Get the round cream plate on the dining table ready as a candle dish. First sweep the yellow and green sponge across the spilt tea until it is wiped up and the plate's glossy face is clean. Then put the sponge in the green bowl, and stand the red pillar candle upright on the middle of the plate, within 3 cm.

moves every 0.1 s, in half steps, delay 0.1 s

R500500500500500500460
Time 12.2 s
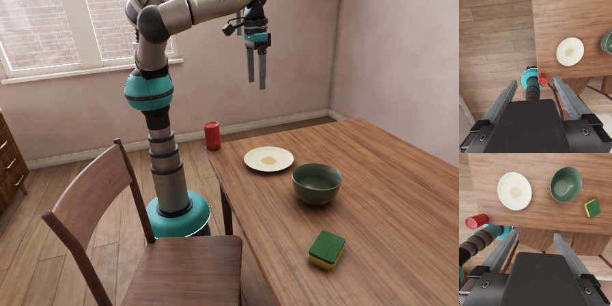C529 R513558467499600500528500404080e449510452 L509535565500600500527500404080e455495600

R506504487500504496460
R516510469498508489460
R526516447497514483467
R533522431496518477500
R536524424493520474500
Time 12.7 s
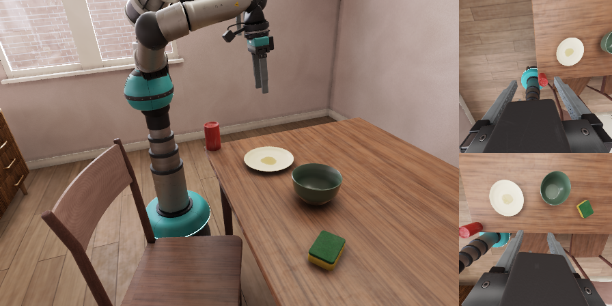C529 R518560458509600498520496402047e448514449 L509535565500600500527500404080e455495600

R538524423493522474500
R540524422493522474500e485526486
R539524421493522474500
R537522422493522474500
R537522422493520474500
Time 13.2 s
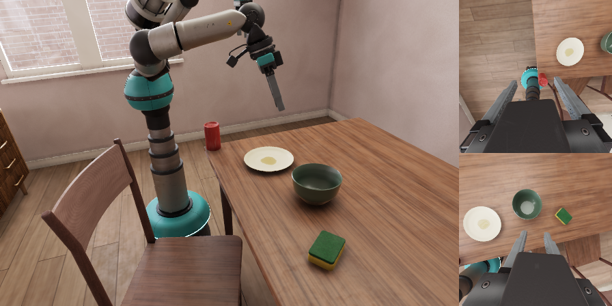C529 R529567437532594489497490401036e444523444 L509535565500600500527500404080e455495600

R537522422493520474500
R537520422495522473500
R536520420495522473500
R534520421493522474500
R536520420493522474500
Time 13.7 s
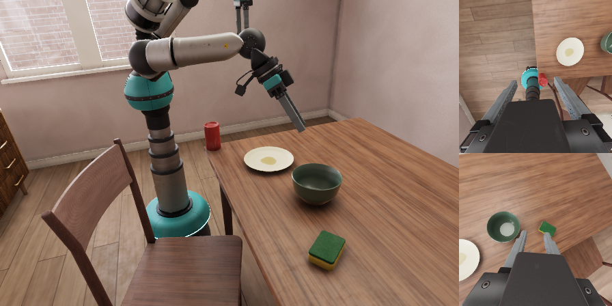C529 R539573415551583477474489404036e442529442 L509535565500600500527500404080e455495600

R535520423493522474500
R534522421495522473500
R533522419495522473500
R535520418493522474500
R534518421493520474500
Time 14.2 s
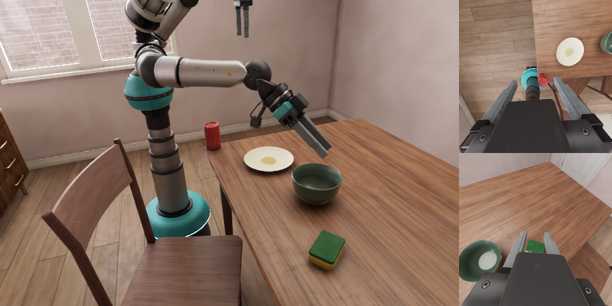C529 R549579393564567461453494412036e448537442 L509535565500600500527500404080e455495600

R528516434496518477500
R520514448496514481500
R512508469497510490500
R504502488
R501500497499502498500
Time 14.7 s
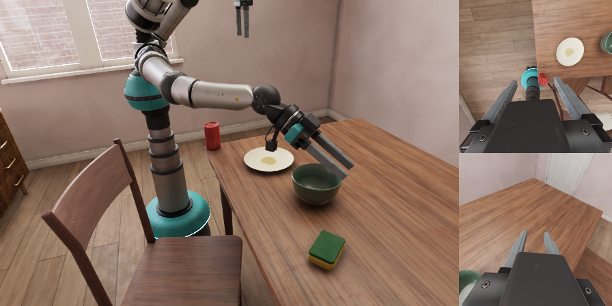C529 R555582379568555451442500419036e458551446 L509535565500600500527500404080e455495600

hold
hold
R500500500
R500502500 L500504500
R500512500e500512500 L500512500e500512500
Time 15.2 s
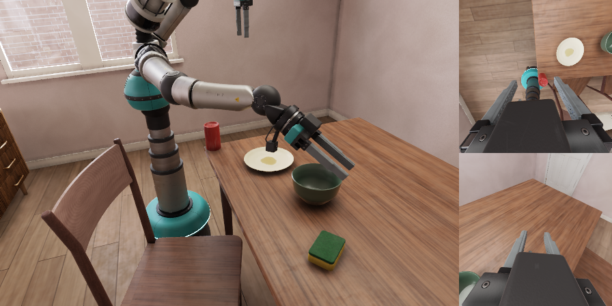C529 R555583379568554451441500419036e458551446 L509535565500600500527500404080e455495600

R500524500e500526500 L500522500e499524498
R500534500e500536500 L500532500e499534498
R500540500e500540500 L500540500e501540502
R500550500e500544500 L500550500e501542506
R500550500e500542500 L500550500e500540504
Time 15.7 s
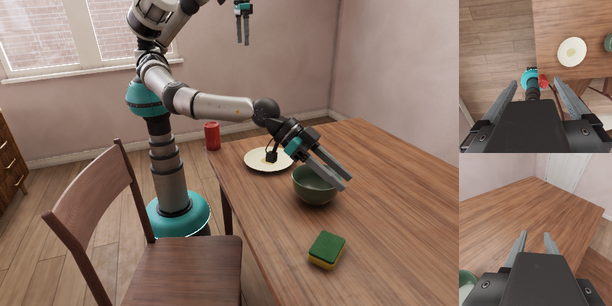C529 R555591379568554451441500419036e458558446 L509544565500600500527500404080e455502600

R500546500e500542500 L500546500e499540503
R500540500e500540500 L500542500e501540502
R500538500e500538500 L500536500e500540500
R500538500e500540500 L500538500e500540500
R500536500e500540500 L500538500e499540498
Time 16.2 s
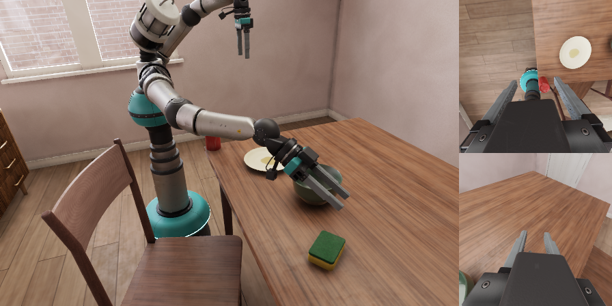C529 R555605379568554451441500419036e458572446 L509557565500600500527500404080e455516601

R500540500e500540500 L500540500e499540498
R500542500e500540500 L500542500e500542500
R500542500e500542500 L500542500e500542500
R500540500e500542500 L500540500e500542500
R500540500e500540500 L500538500e500540500
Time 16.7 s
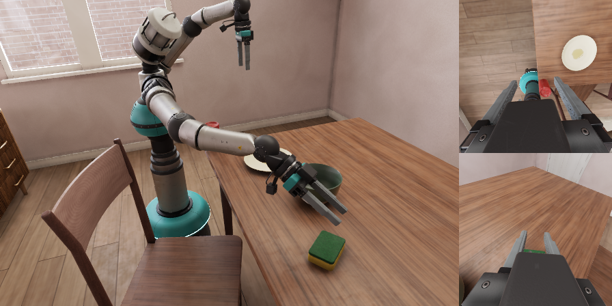C529 R555615379568554451441500419036e458581446 L509568565500600500527500404080e455525601

R500538500e500538500 L500538500e500538500
R500538500e500538500 L500538500e500538500
R500538500e500538500 L500536500e500538500
R500538500e500538500 L500538500e500538500
R500536500e500538500 L500538500e499538498
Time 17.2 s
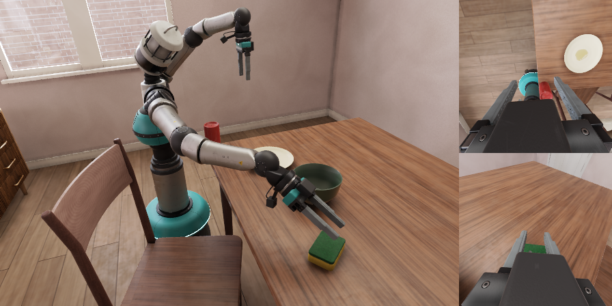C529 R555626379568554451441500419036e458592446 L509578565500600500527500404080e455535601

R500530500e500536500 L500532500e500538496
R500522500e499530498 L500520500e499534494
Re500516500 L500508500e500518496
L500502500e499504498
hold
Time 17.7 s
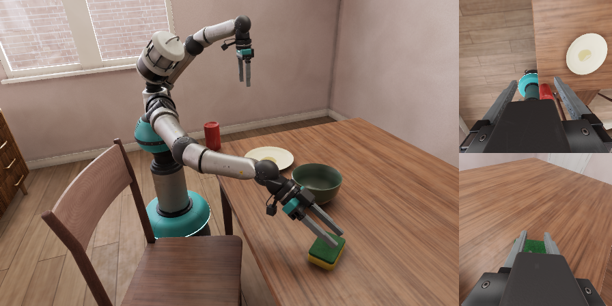C529 R555631379568554451441500419036e458600446 L509584565500600500527500404080e455544600

hold
hold
R510516494
R520532490
R520542495501500502500
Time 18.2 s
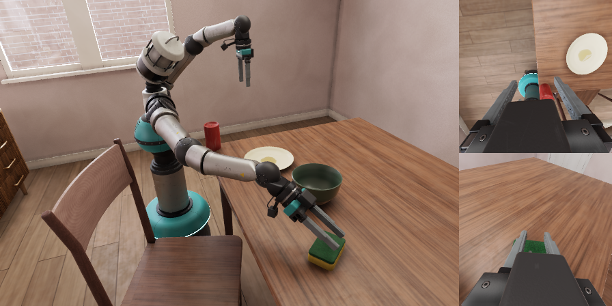C529 R557634378568554451441500419036e460601447 L509584565500600500527500404080e455544600

R509538499501500502500
R490526511504500507500
R474514523510500513500
R458506539515500521500
R449504552520500525500
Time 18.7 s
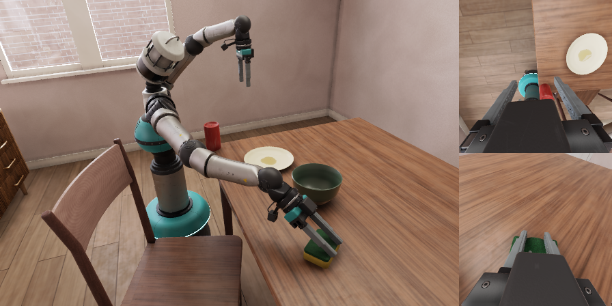C529 R555640382564561454442500419036e463604449 L509584565500600500527500404080e455544600

R445504556521500527500
R445504556522500529500
R445504556522500529500
R444504555522500529500
R442504556522500529500
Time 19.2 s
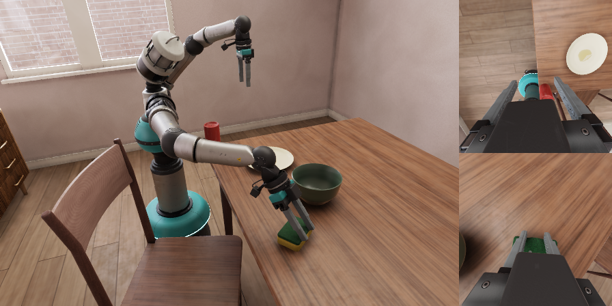C529 R538641398542585469441500419036e451589443 L509584565500600500527500404080e455544600

R446504554521498527500
R455502546518498522500
R467502534514500515500
R483502518508500509500
R494502506
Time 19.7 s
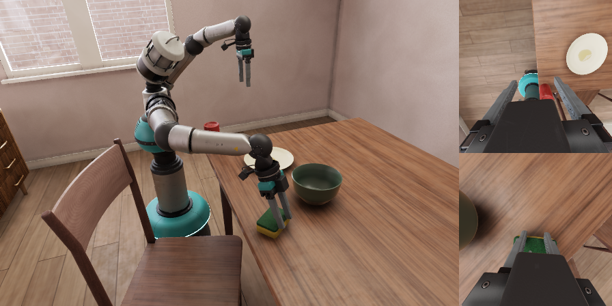C529 R528641408527594481441500419036e448585442 L509584565500600500527500404080e455544600

hold
hold
R500488500498488501540
R498476501498476501540
R498476501498470501540
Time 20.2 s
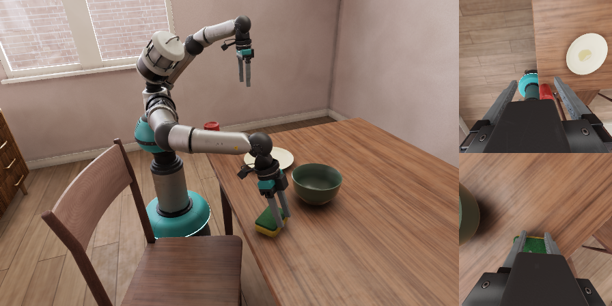C529 R527640409527595483447499415042e448585442 L509584565500600500527500404080e455544600

R497486502498466504533
R495494503498466504500
R493496504497466502500
R493494504497466502500
R493496504498466504500
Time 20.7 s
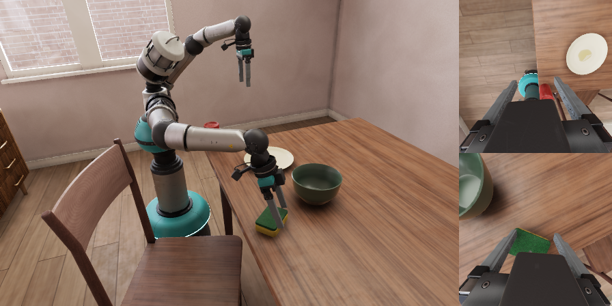C529 R526637410529595490480496402080e446583442 L509584565500600500527500404080e455544600

R495498503498466504500
R495498503497466502500
R493496504497466502500
R490496503498466504500
R493496504498466504500
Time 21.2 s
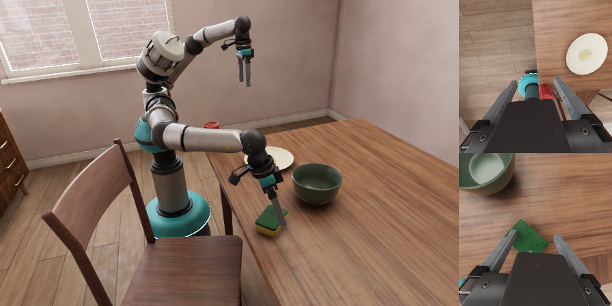C529 R524636410529596496509493401080e446583442 L509584565500600500527500404080e455544600

R493498504498466504500
R492498502497466502500
R492498502497466502500
R491496505499466503500
R491496505499466503500
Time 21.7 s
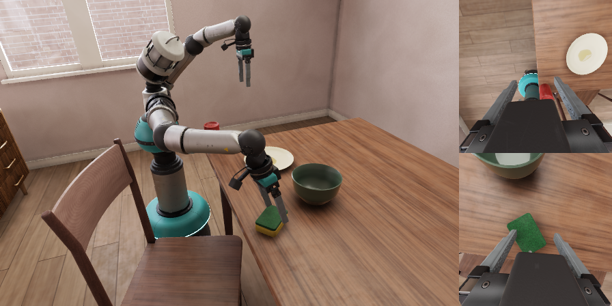C529 R522635411527596503542492409080e447585442 L509584565500600500527500404080e455544600

R492498502497468502500
R492498502497466502500
R493498504498466504500
R492498502498466504500
R492498502498468504500
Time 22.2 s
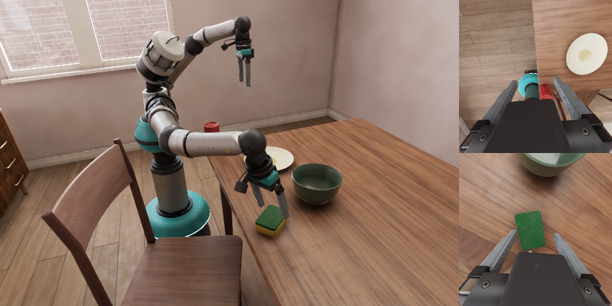C529 R520634412522597510569491428080e451589443 L509584565500600500527500404080e455544600

R493498504498472504500
R495498503498484501500
hold
hold
hold
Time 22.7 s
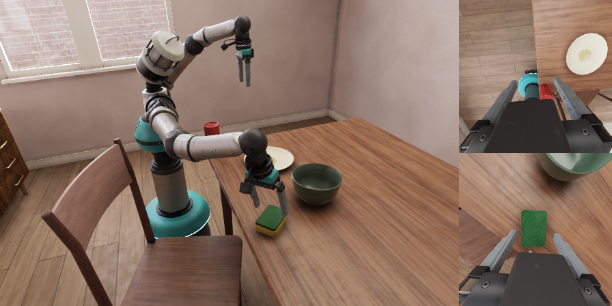C529 R518633413520597512580491441080e454593444 L509584565500600500527500404080e455544600

R502514503498494501500
R502528508498490501500
R504536507500490500500
R503538505500492500500
R503534505
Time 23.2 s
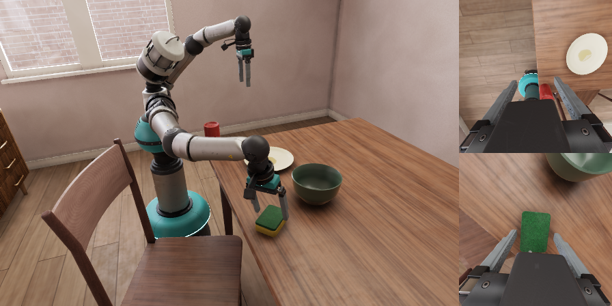C529 R519639414518598513584491446080e453591443 L509584565500600500527500404080e455544600

R502524503
R503512501
hold
R500500500
R500500500500500500460
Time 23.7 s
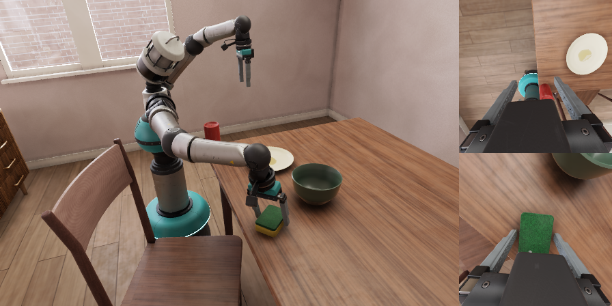C529 R520644415518598513584491447080e452591443 L509584565500600500527500404080e455544600

R500500500
hold
hold
hold
hold
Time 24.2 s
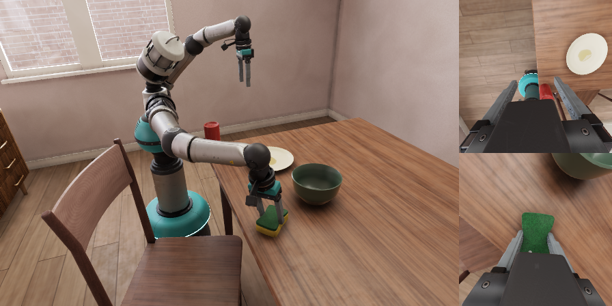C529 R520644415518598513584491447044e452591443 L509584565500600500527500404080e455544600

R500502500500500500496
hold
R500502500500500500490
R500502500500500500490
R500502500501500502507
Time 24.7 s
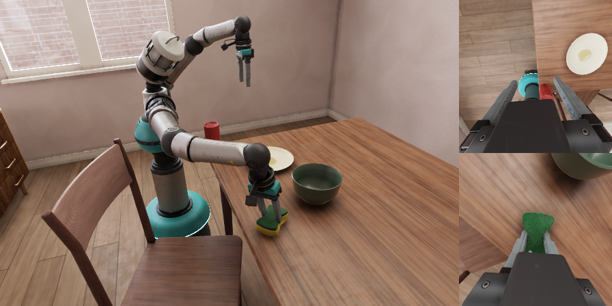C529 R519644415518598513584491447033e452590443 L509584565500600500527500404080e455544600

hold
R500502500500500500500
R500500500500500500497
R500502500500500500500
hold
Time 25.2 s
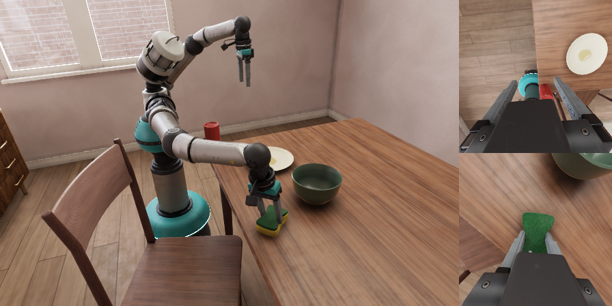C529 R520644415518598513584492447041e452592443 L509584565500600500527500404080e455544600

hold
R500480504
R504460514
R508444537
R511440561501500502500
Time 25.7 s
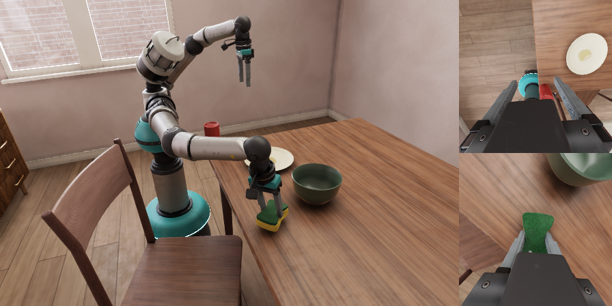C529 R520637419518598513584492447041e451589443 L509584565500600500527500404080e455544600

R513438576
R516442581503500501500
R516448581504500502500e532550511
R514456578504500502500e551566516
R516466584e545542517
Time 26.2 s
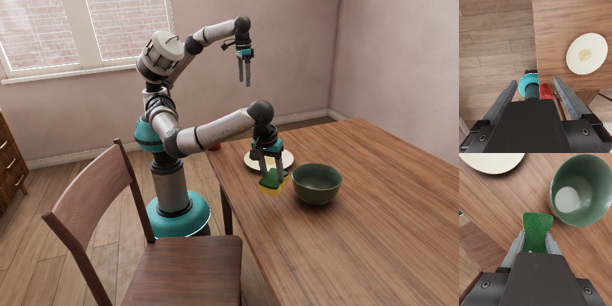C529 R523622438516598514584494447041e454592444 L509584565500600500527500404080e455544600

R518480596e529518513
R519498601504500502500e521504508
R519512601e520504509
R519524601e520506509
R518534599504500502500e525516515
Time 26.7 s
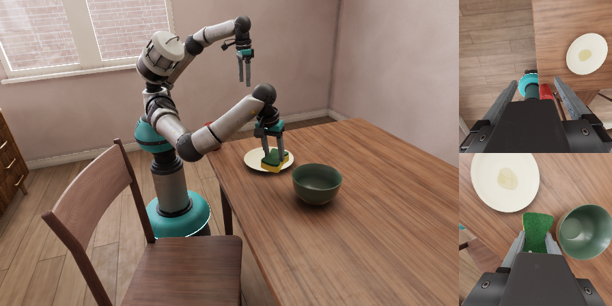C529 R528622467515598514584495446041e463598448 L509584565500600500527500404080e455544600

R517536595e534524522
R517536595e535518523
R517534595503498501500e537516527
R517532590e536520529
R514528573501500502500
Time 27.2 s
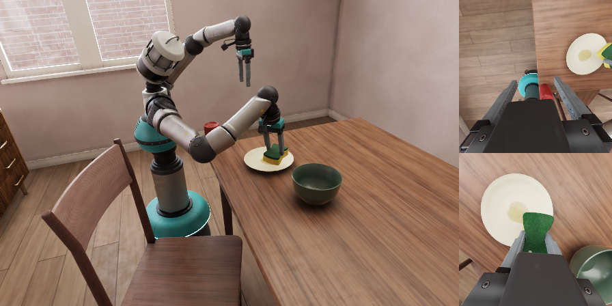C529 R532630491513598516584497446041e470603453 L509584565500600500527500404080e455544600

R509518553
R505510527
R502504511503500501500
hold
hold
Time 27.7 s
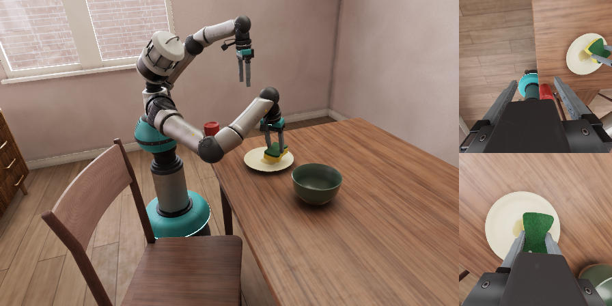C529 R534634501512598517584499446041e476607459 L509584565500600500527500404080e455544600

R499522498
R501542497499500498500
R501544497
R497534499
R483520503
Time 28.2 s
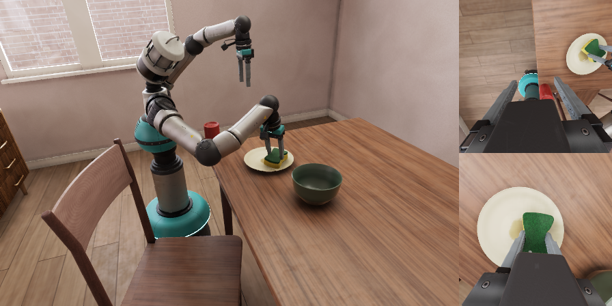C529 R534642500513598516584498446041e474608457 L509584565500600500527500404080e455544600

R469508507
R454504521
R447502532
R458502535
R474502530
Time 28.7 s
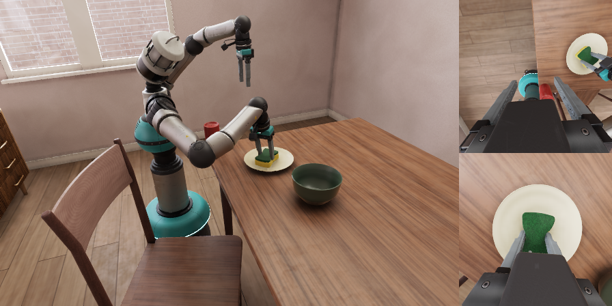C529 R524643505514598516584497446041e469607453 L509584565500600500527500404080e455544600

R500502516
R524502502
R544502483
R550502467
R544502464
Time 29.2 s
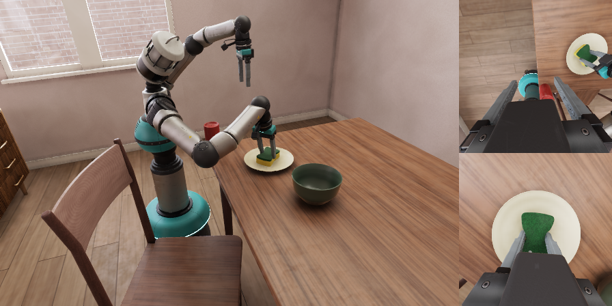C529 R529643505513598516584498446041e471609456 L509584565500600500527500404080e455544600

R526502470
R498502485
R474502499
R456502517
R449502531
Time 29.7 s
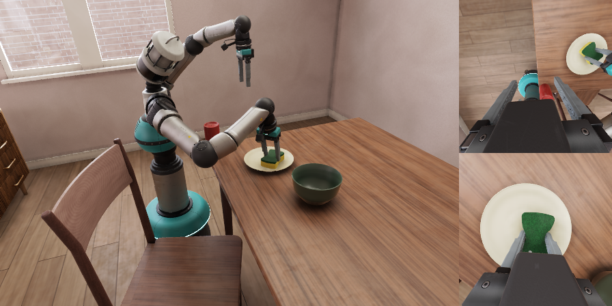C529 R529643501514598516584497446041e471608455 L509584565500600500527500404080e455544600

R456502536
R474500530
R500502516
R526502501
R545502482
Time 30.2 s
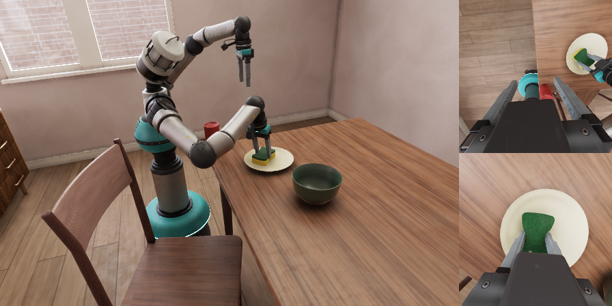C529 R524643507513598516584497446041e471609455 L509584565500600500527500404080e455544600

R553502468
R542502465
R527502467
R515502479
hold
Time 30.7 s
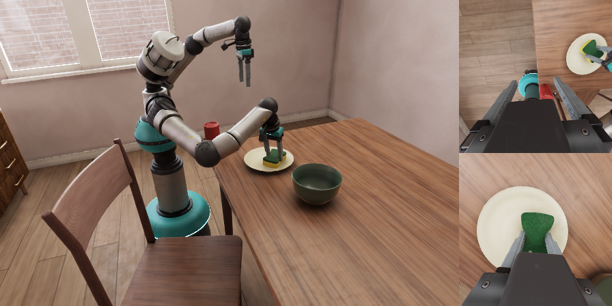C529 R533643501513598517584498446041e473609457 L509584565500600500527500404080e455544600

hold
hold
R503482493499502498500
R504458488499506498500
R513440471500514496500
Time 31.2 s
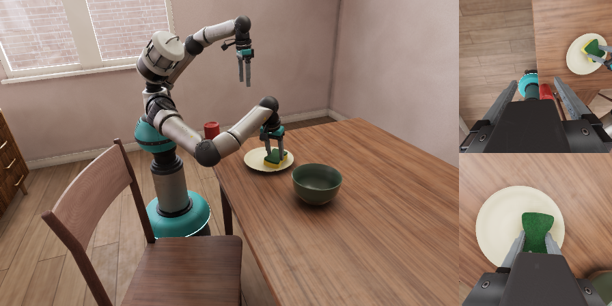C529 R534640500514598516584497445041e473609457 L509584565500600500527500404080e455544600

R519432454499522491500
R523434437497528488500
R527440428497532488500
R527444425499532487500
R527448425499532487500
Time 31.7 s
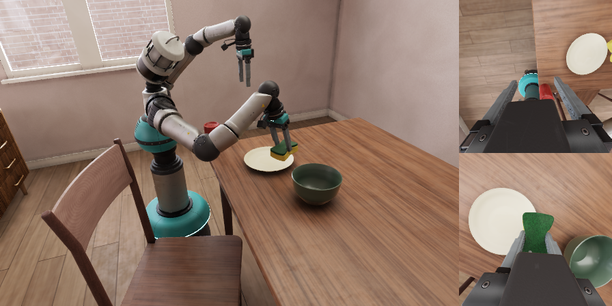C529 R540623485526596511568490427041e473603456 L509584565500600500527500404080e455544600

R528458422499532487500
R530468419497532488500
R530480414497532488500
R531490411499532487500
R531496409498532485500
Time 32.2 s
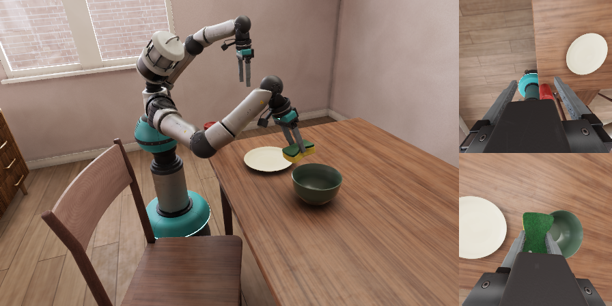C529 R548614462539592500541483410041e471599454 L509584565500600500527500404080e455544600

R530498414497530488500
R523500433497524490500
R515500456498516492500
R507500477
R503500493
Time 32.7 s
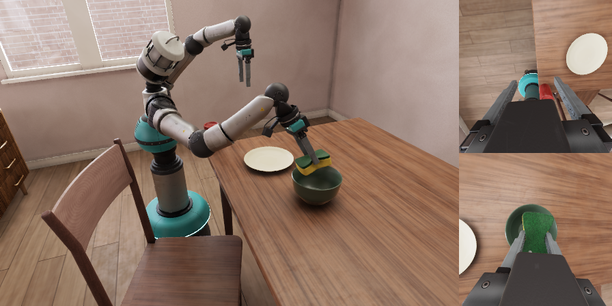C529 R555614444546588489518479404041e471598453 L509584565500600500527500404080e455544600

hold
hold
hold
hold
R503520501
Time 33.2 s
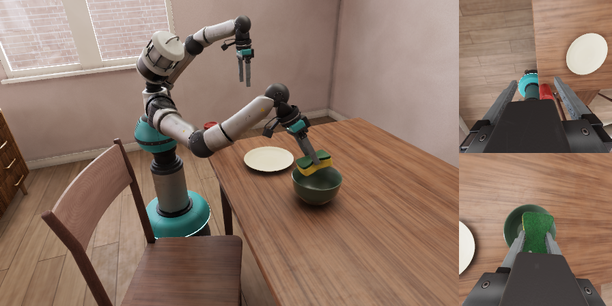C529 R555614444547588489518479404041e471598453 L509584565500600500527500404080e455544600

R506542499
R508560498
R510568497e480506486
R509564499e485506490
R506554499
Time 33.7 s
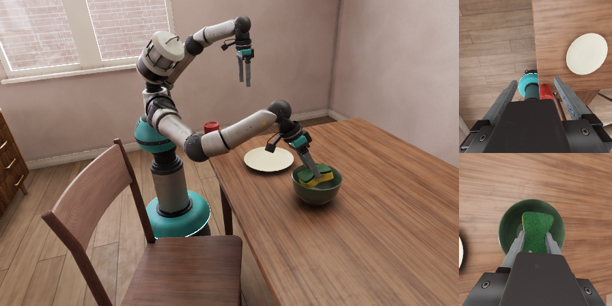C529 R557628443546588489518478404041e467600451 L509584565500600500527500404080e455544600

R506546499
R505534497
R503518501
hold
hold
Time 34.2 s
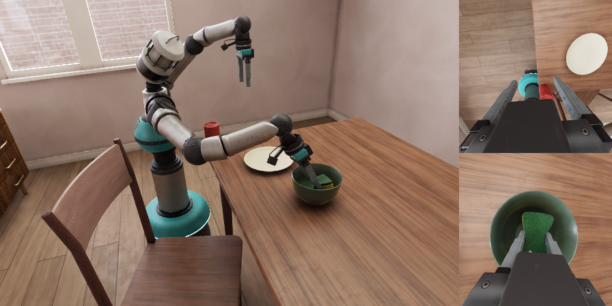C529 R558637443547588489518479404041e466602450 L509584565500600500527500404080e455544600

hold
R499500498500500500528
hold
hold
hold
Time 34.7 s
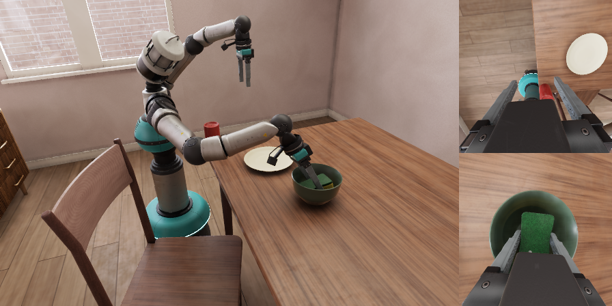C529 R558637443547588489518479404068e465602450 L509584565500600500527500404080e455544600

hold
hold
hold
hold
R495476503
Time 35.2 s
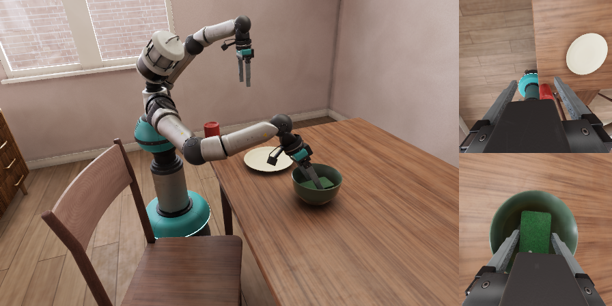C529 R558637443547588489518479404069e465602450 L509584565500600500527500404080e455544600

R487448506
R477424509501502502500
R468418517500504504511
R452434541504508511500
R440458564507512519500
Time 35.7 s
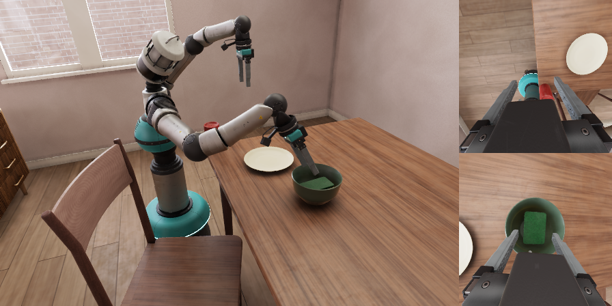C529 R552620447544589489517479404077e466599450 L509584565500600500527500404080e455544600

R433480578508516525500
R429492584510518529500e518494510
R439496577510516524500e509480504
R449496563508514521500e499466498 Le499498503
R453498558509512518500e493458497 Le501502502
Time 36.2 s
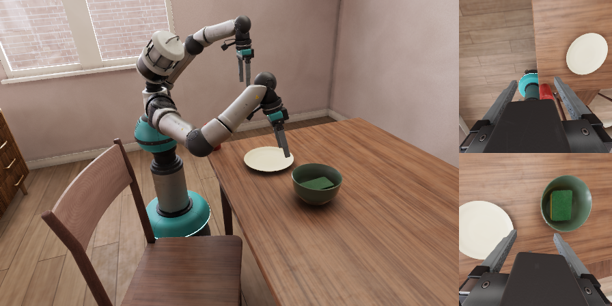C529 R534615466523597490506489401080e469596452 L509584565500600500527500404080e455544600

R453498558510512520500e495458499 Le499504498
R452496559508512521500e494458501
R450494560508514521500e498462504
R442494570509516523500e502464508
R431494583511518526500e507466512
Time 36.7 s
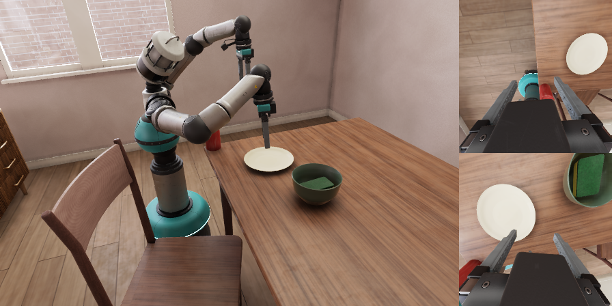C529 R519614485501600496493496400080e468583452 L509584565500600500527500404080e455544600

R427492588512518528500e511472514
R426492591511518531500e514478515
R426492591511520531500
R427490593513520529500
R427490593513518529500
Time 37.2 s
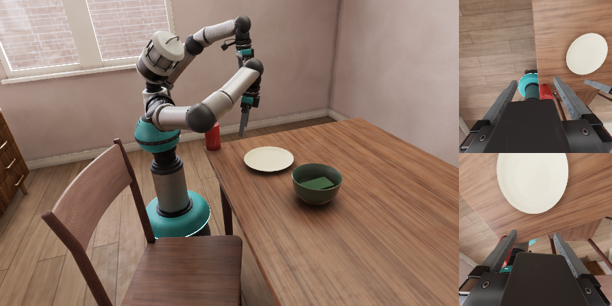C529 R500612506478597506477500403080e471578456 L509584565500600500527500404080e455544600

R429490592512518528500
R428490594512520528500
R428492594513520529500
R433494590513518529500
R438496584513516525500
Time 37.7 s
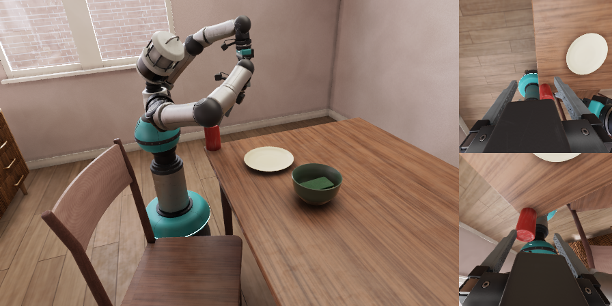C529 R478609533453586522458500409080e477575462 L509584565500600500527500404080e455544600

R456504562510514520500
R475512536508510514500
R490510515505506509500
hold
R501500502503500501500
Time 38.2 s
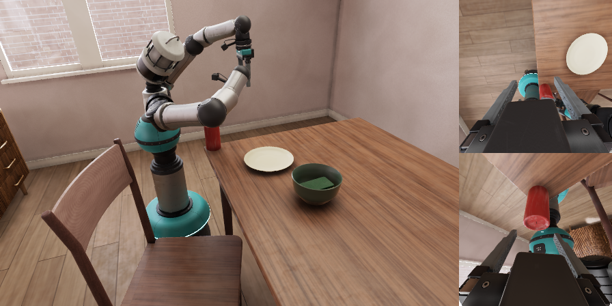C529 R471611542446579529451499413080e479577463 L509584565500600500527500404080e455544600

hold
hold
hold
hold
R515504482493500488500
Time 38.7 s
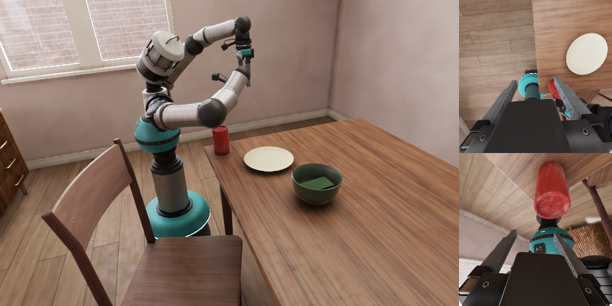C529 R472611542446579530451500413080e479577463 L509584565500600500527500404080e455544600

R528506462487500475500e485486490
R533504457486500473500e483488487
R529504464487500478500e488490491
R518504480492500486500
hold
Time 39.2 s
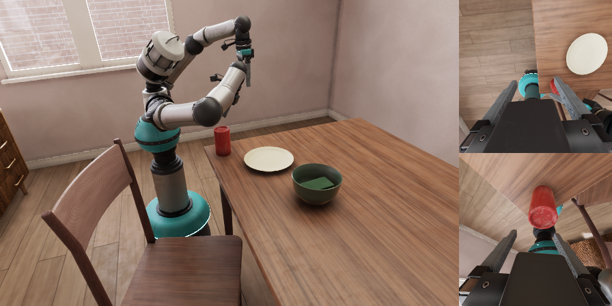C529 R479612533462590522451500413080e476575461 L509584565500600500527500404080e455544600

hold
R500500500
R501500497
R506500487
R513500478
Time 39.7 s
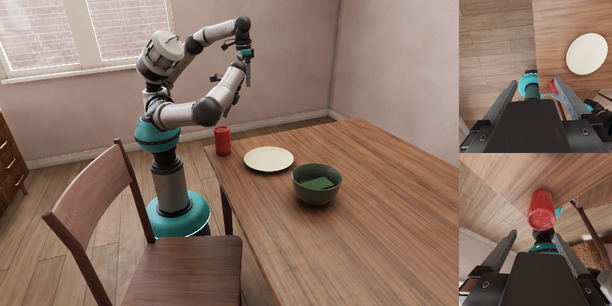C529 R479612532463591521451500413080e475575461 L509584565500600500527500404080e455544600

R513500476
R511500479
R506500487497500499500
hold
R501500502500500500500
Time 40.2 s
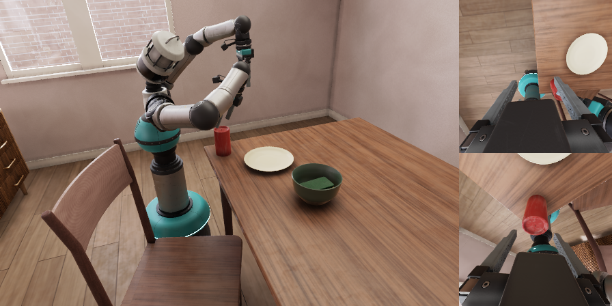C529 R482612527463591520451500413080e473577458 L509584565500600500527500404080e455544600

hold
R500504500
R497516502
R494532506
R492542507
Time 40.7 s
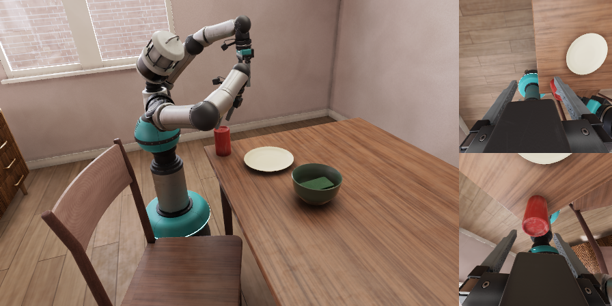C529 R481615528463591521451500413080e473577458 L509584565500600500527500404080e455544600

R490548506
R490550506
R491546505
R490540503
R492530502
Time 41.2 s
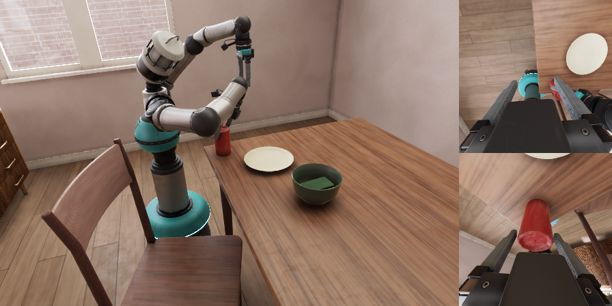C529 R479628530463591521451500413080e473582457 L509584565500600500527500404080e455544600

R497518502
hold
hold
R500498500500500500480
hold
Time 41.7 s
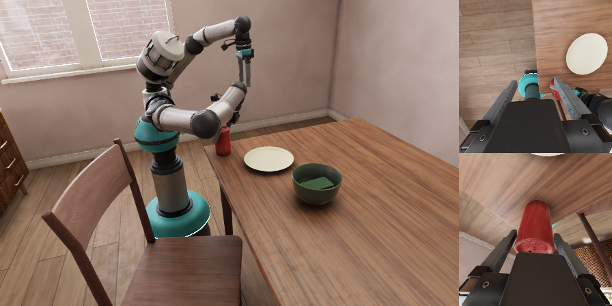C529 R478631530463591521451500413080e473583456 L509584565500600500527500404080e455544600

hold
hold
hold
hold
hold
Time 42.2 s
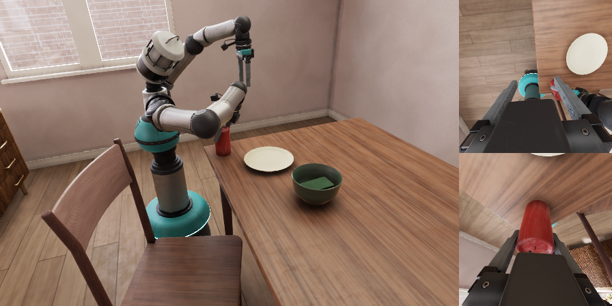C529 R478631530463591521451500413065e473583457 L509584565500600500527500404080e455544600

R500500500500500500492
hold
hold
hold
hold
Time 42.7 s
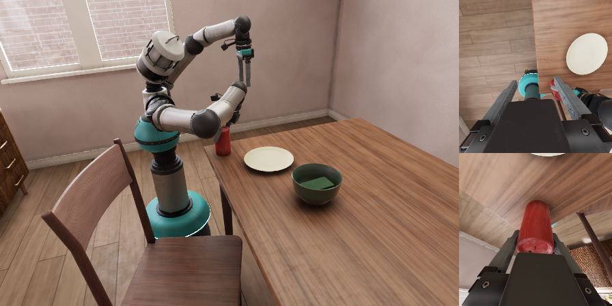C529 R478631530463591520451500413064e473583457 L509584565500600500527500404080e455544600

R507482496500504500500
R518464491500510500500
R541458480502520499500
R563462469502530499500
R575472462500536500500
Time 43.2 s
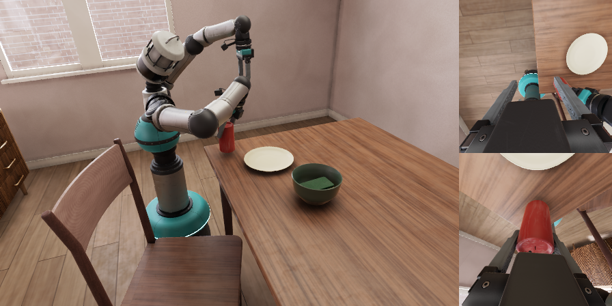C529 R487623526467590526439500421064e471582455 L509584565500600500527500404080e455544600

R580480459500536500500
R582490458500536500500e493494497
R582496458499536498500
R585498458499538498500
R582500458499536498500
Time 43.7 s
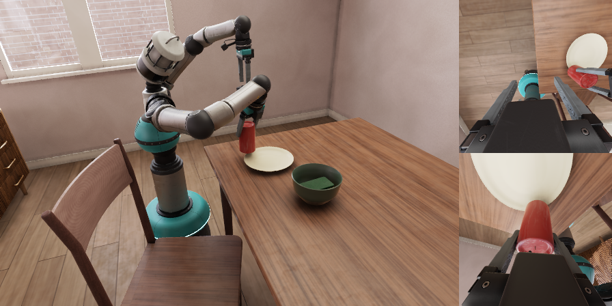C529 R507620516476590535417500444064e470582454 L509584565500600500527500404080e455544600

R580500459499534498500
R575500462499532498500
R553508475500526500500
R529514487500520500500
R511510496
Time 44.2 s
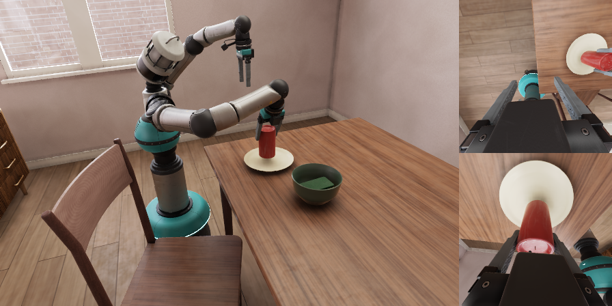C529 R526623507488590541404500472064e473583456 L509584565500600500527500404080e455544600

hold
R500498500499500498500
hold
hold
R498514501
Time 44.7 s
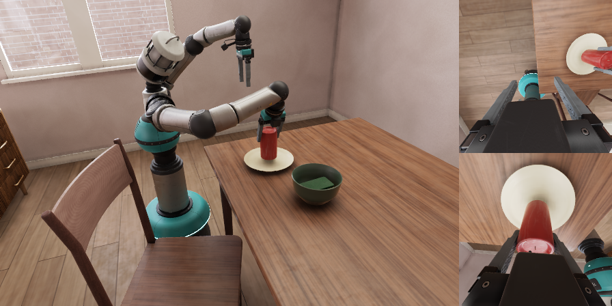C529 R526623507489591541404500473064e473583456 L509584565500600500527500404080e455544600

R497528502501500502500
R497528502
R498516501
R500508500
R500502500
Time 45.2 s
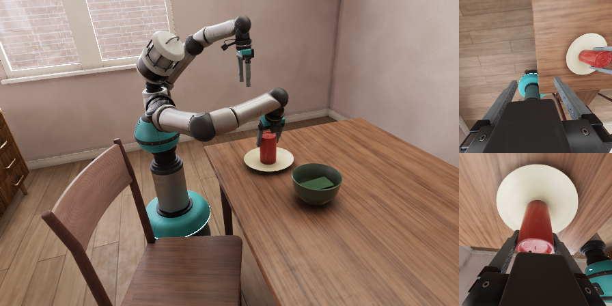C529 R526629507488590541404500473064e472585455 L509584565500600500527500404080e455544600

hold
hold
R500500500500500500515
hold
hold
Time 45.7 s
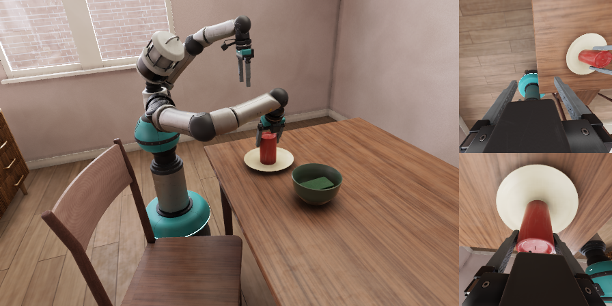C529 R526629507488591541404500473074e472585455 L509584565500600500527500404080e455544600

hold
R501490497
R502468492
R503444486
R503426482
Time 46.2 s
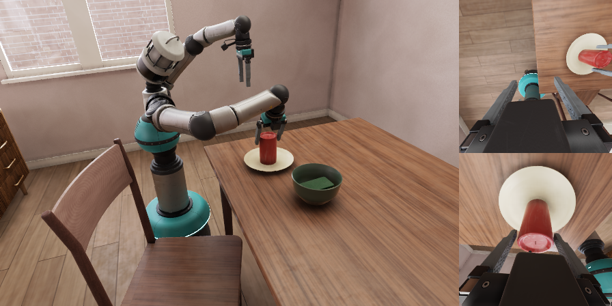C529 R526624506488591541404500473079e472584456 L509584565500600500527500404080e455544600

R492420484499500498500e496468505
R473422493e486474497
R461436498500500500500
R465454500
R475474501
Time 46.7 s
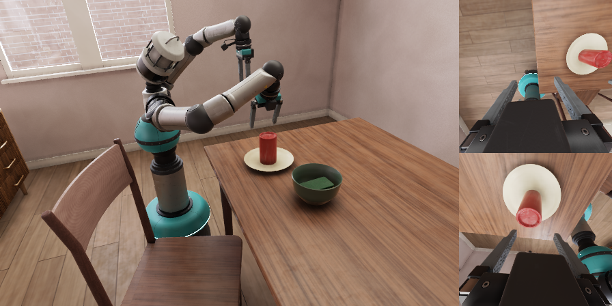C529 R520605503489591541404501473079e471578456 L509584565500600500527500404080e455544600

R488490503
R498498501
hold
hold
hold
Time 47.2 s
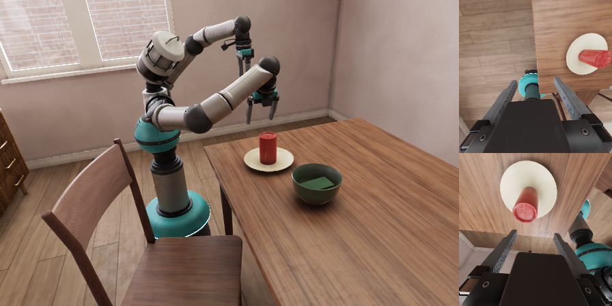C529 R518602503489591541404500473079e469578455 L509584565500600500527500404080e455544600

hold
hold
hold
hold
hold
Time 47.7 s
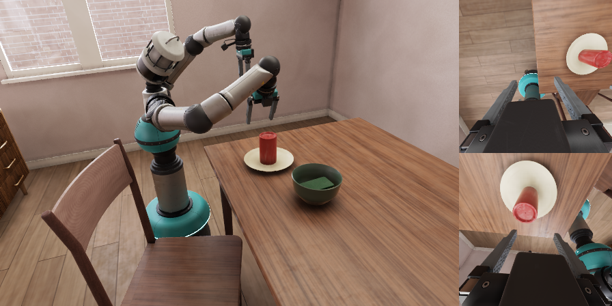C529 R518602503489591541404500473079e470578455 L509584565500600500527500404080e455544600

hold
hold
hold
hold
hold
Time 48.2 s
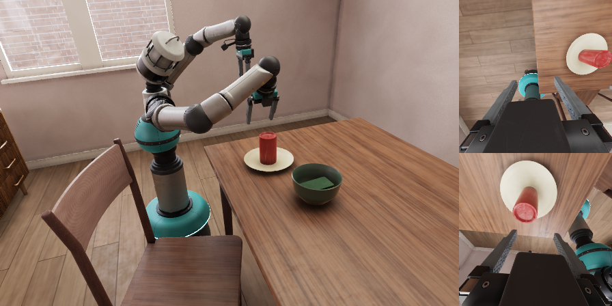C529 R518602503489591541404500473079e470578455 L509584565500600500527500404080e455544600

hold
hold
hold
hold
hold
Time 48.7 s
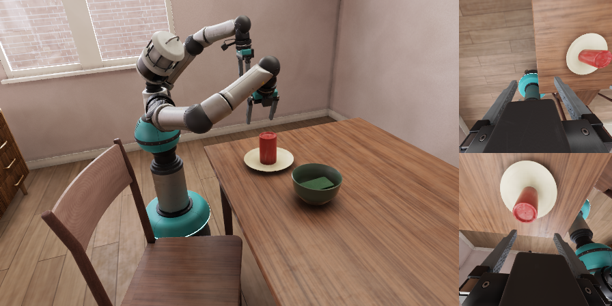C529 R518602503489591541404500473079e470578455 L509584565500600500527500404080e455544600

done
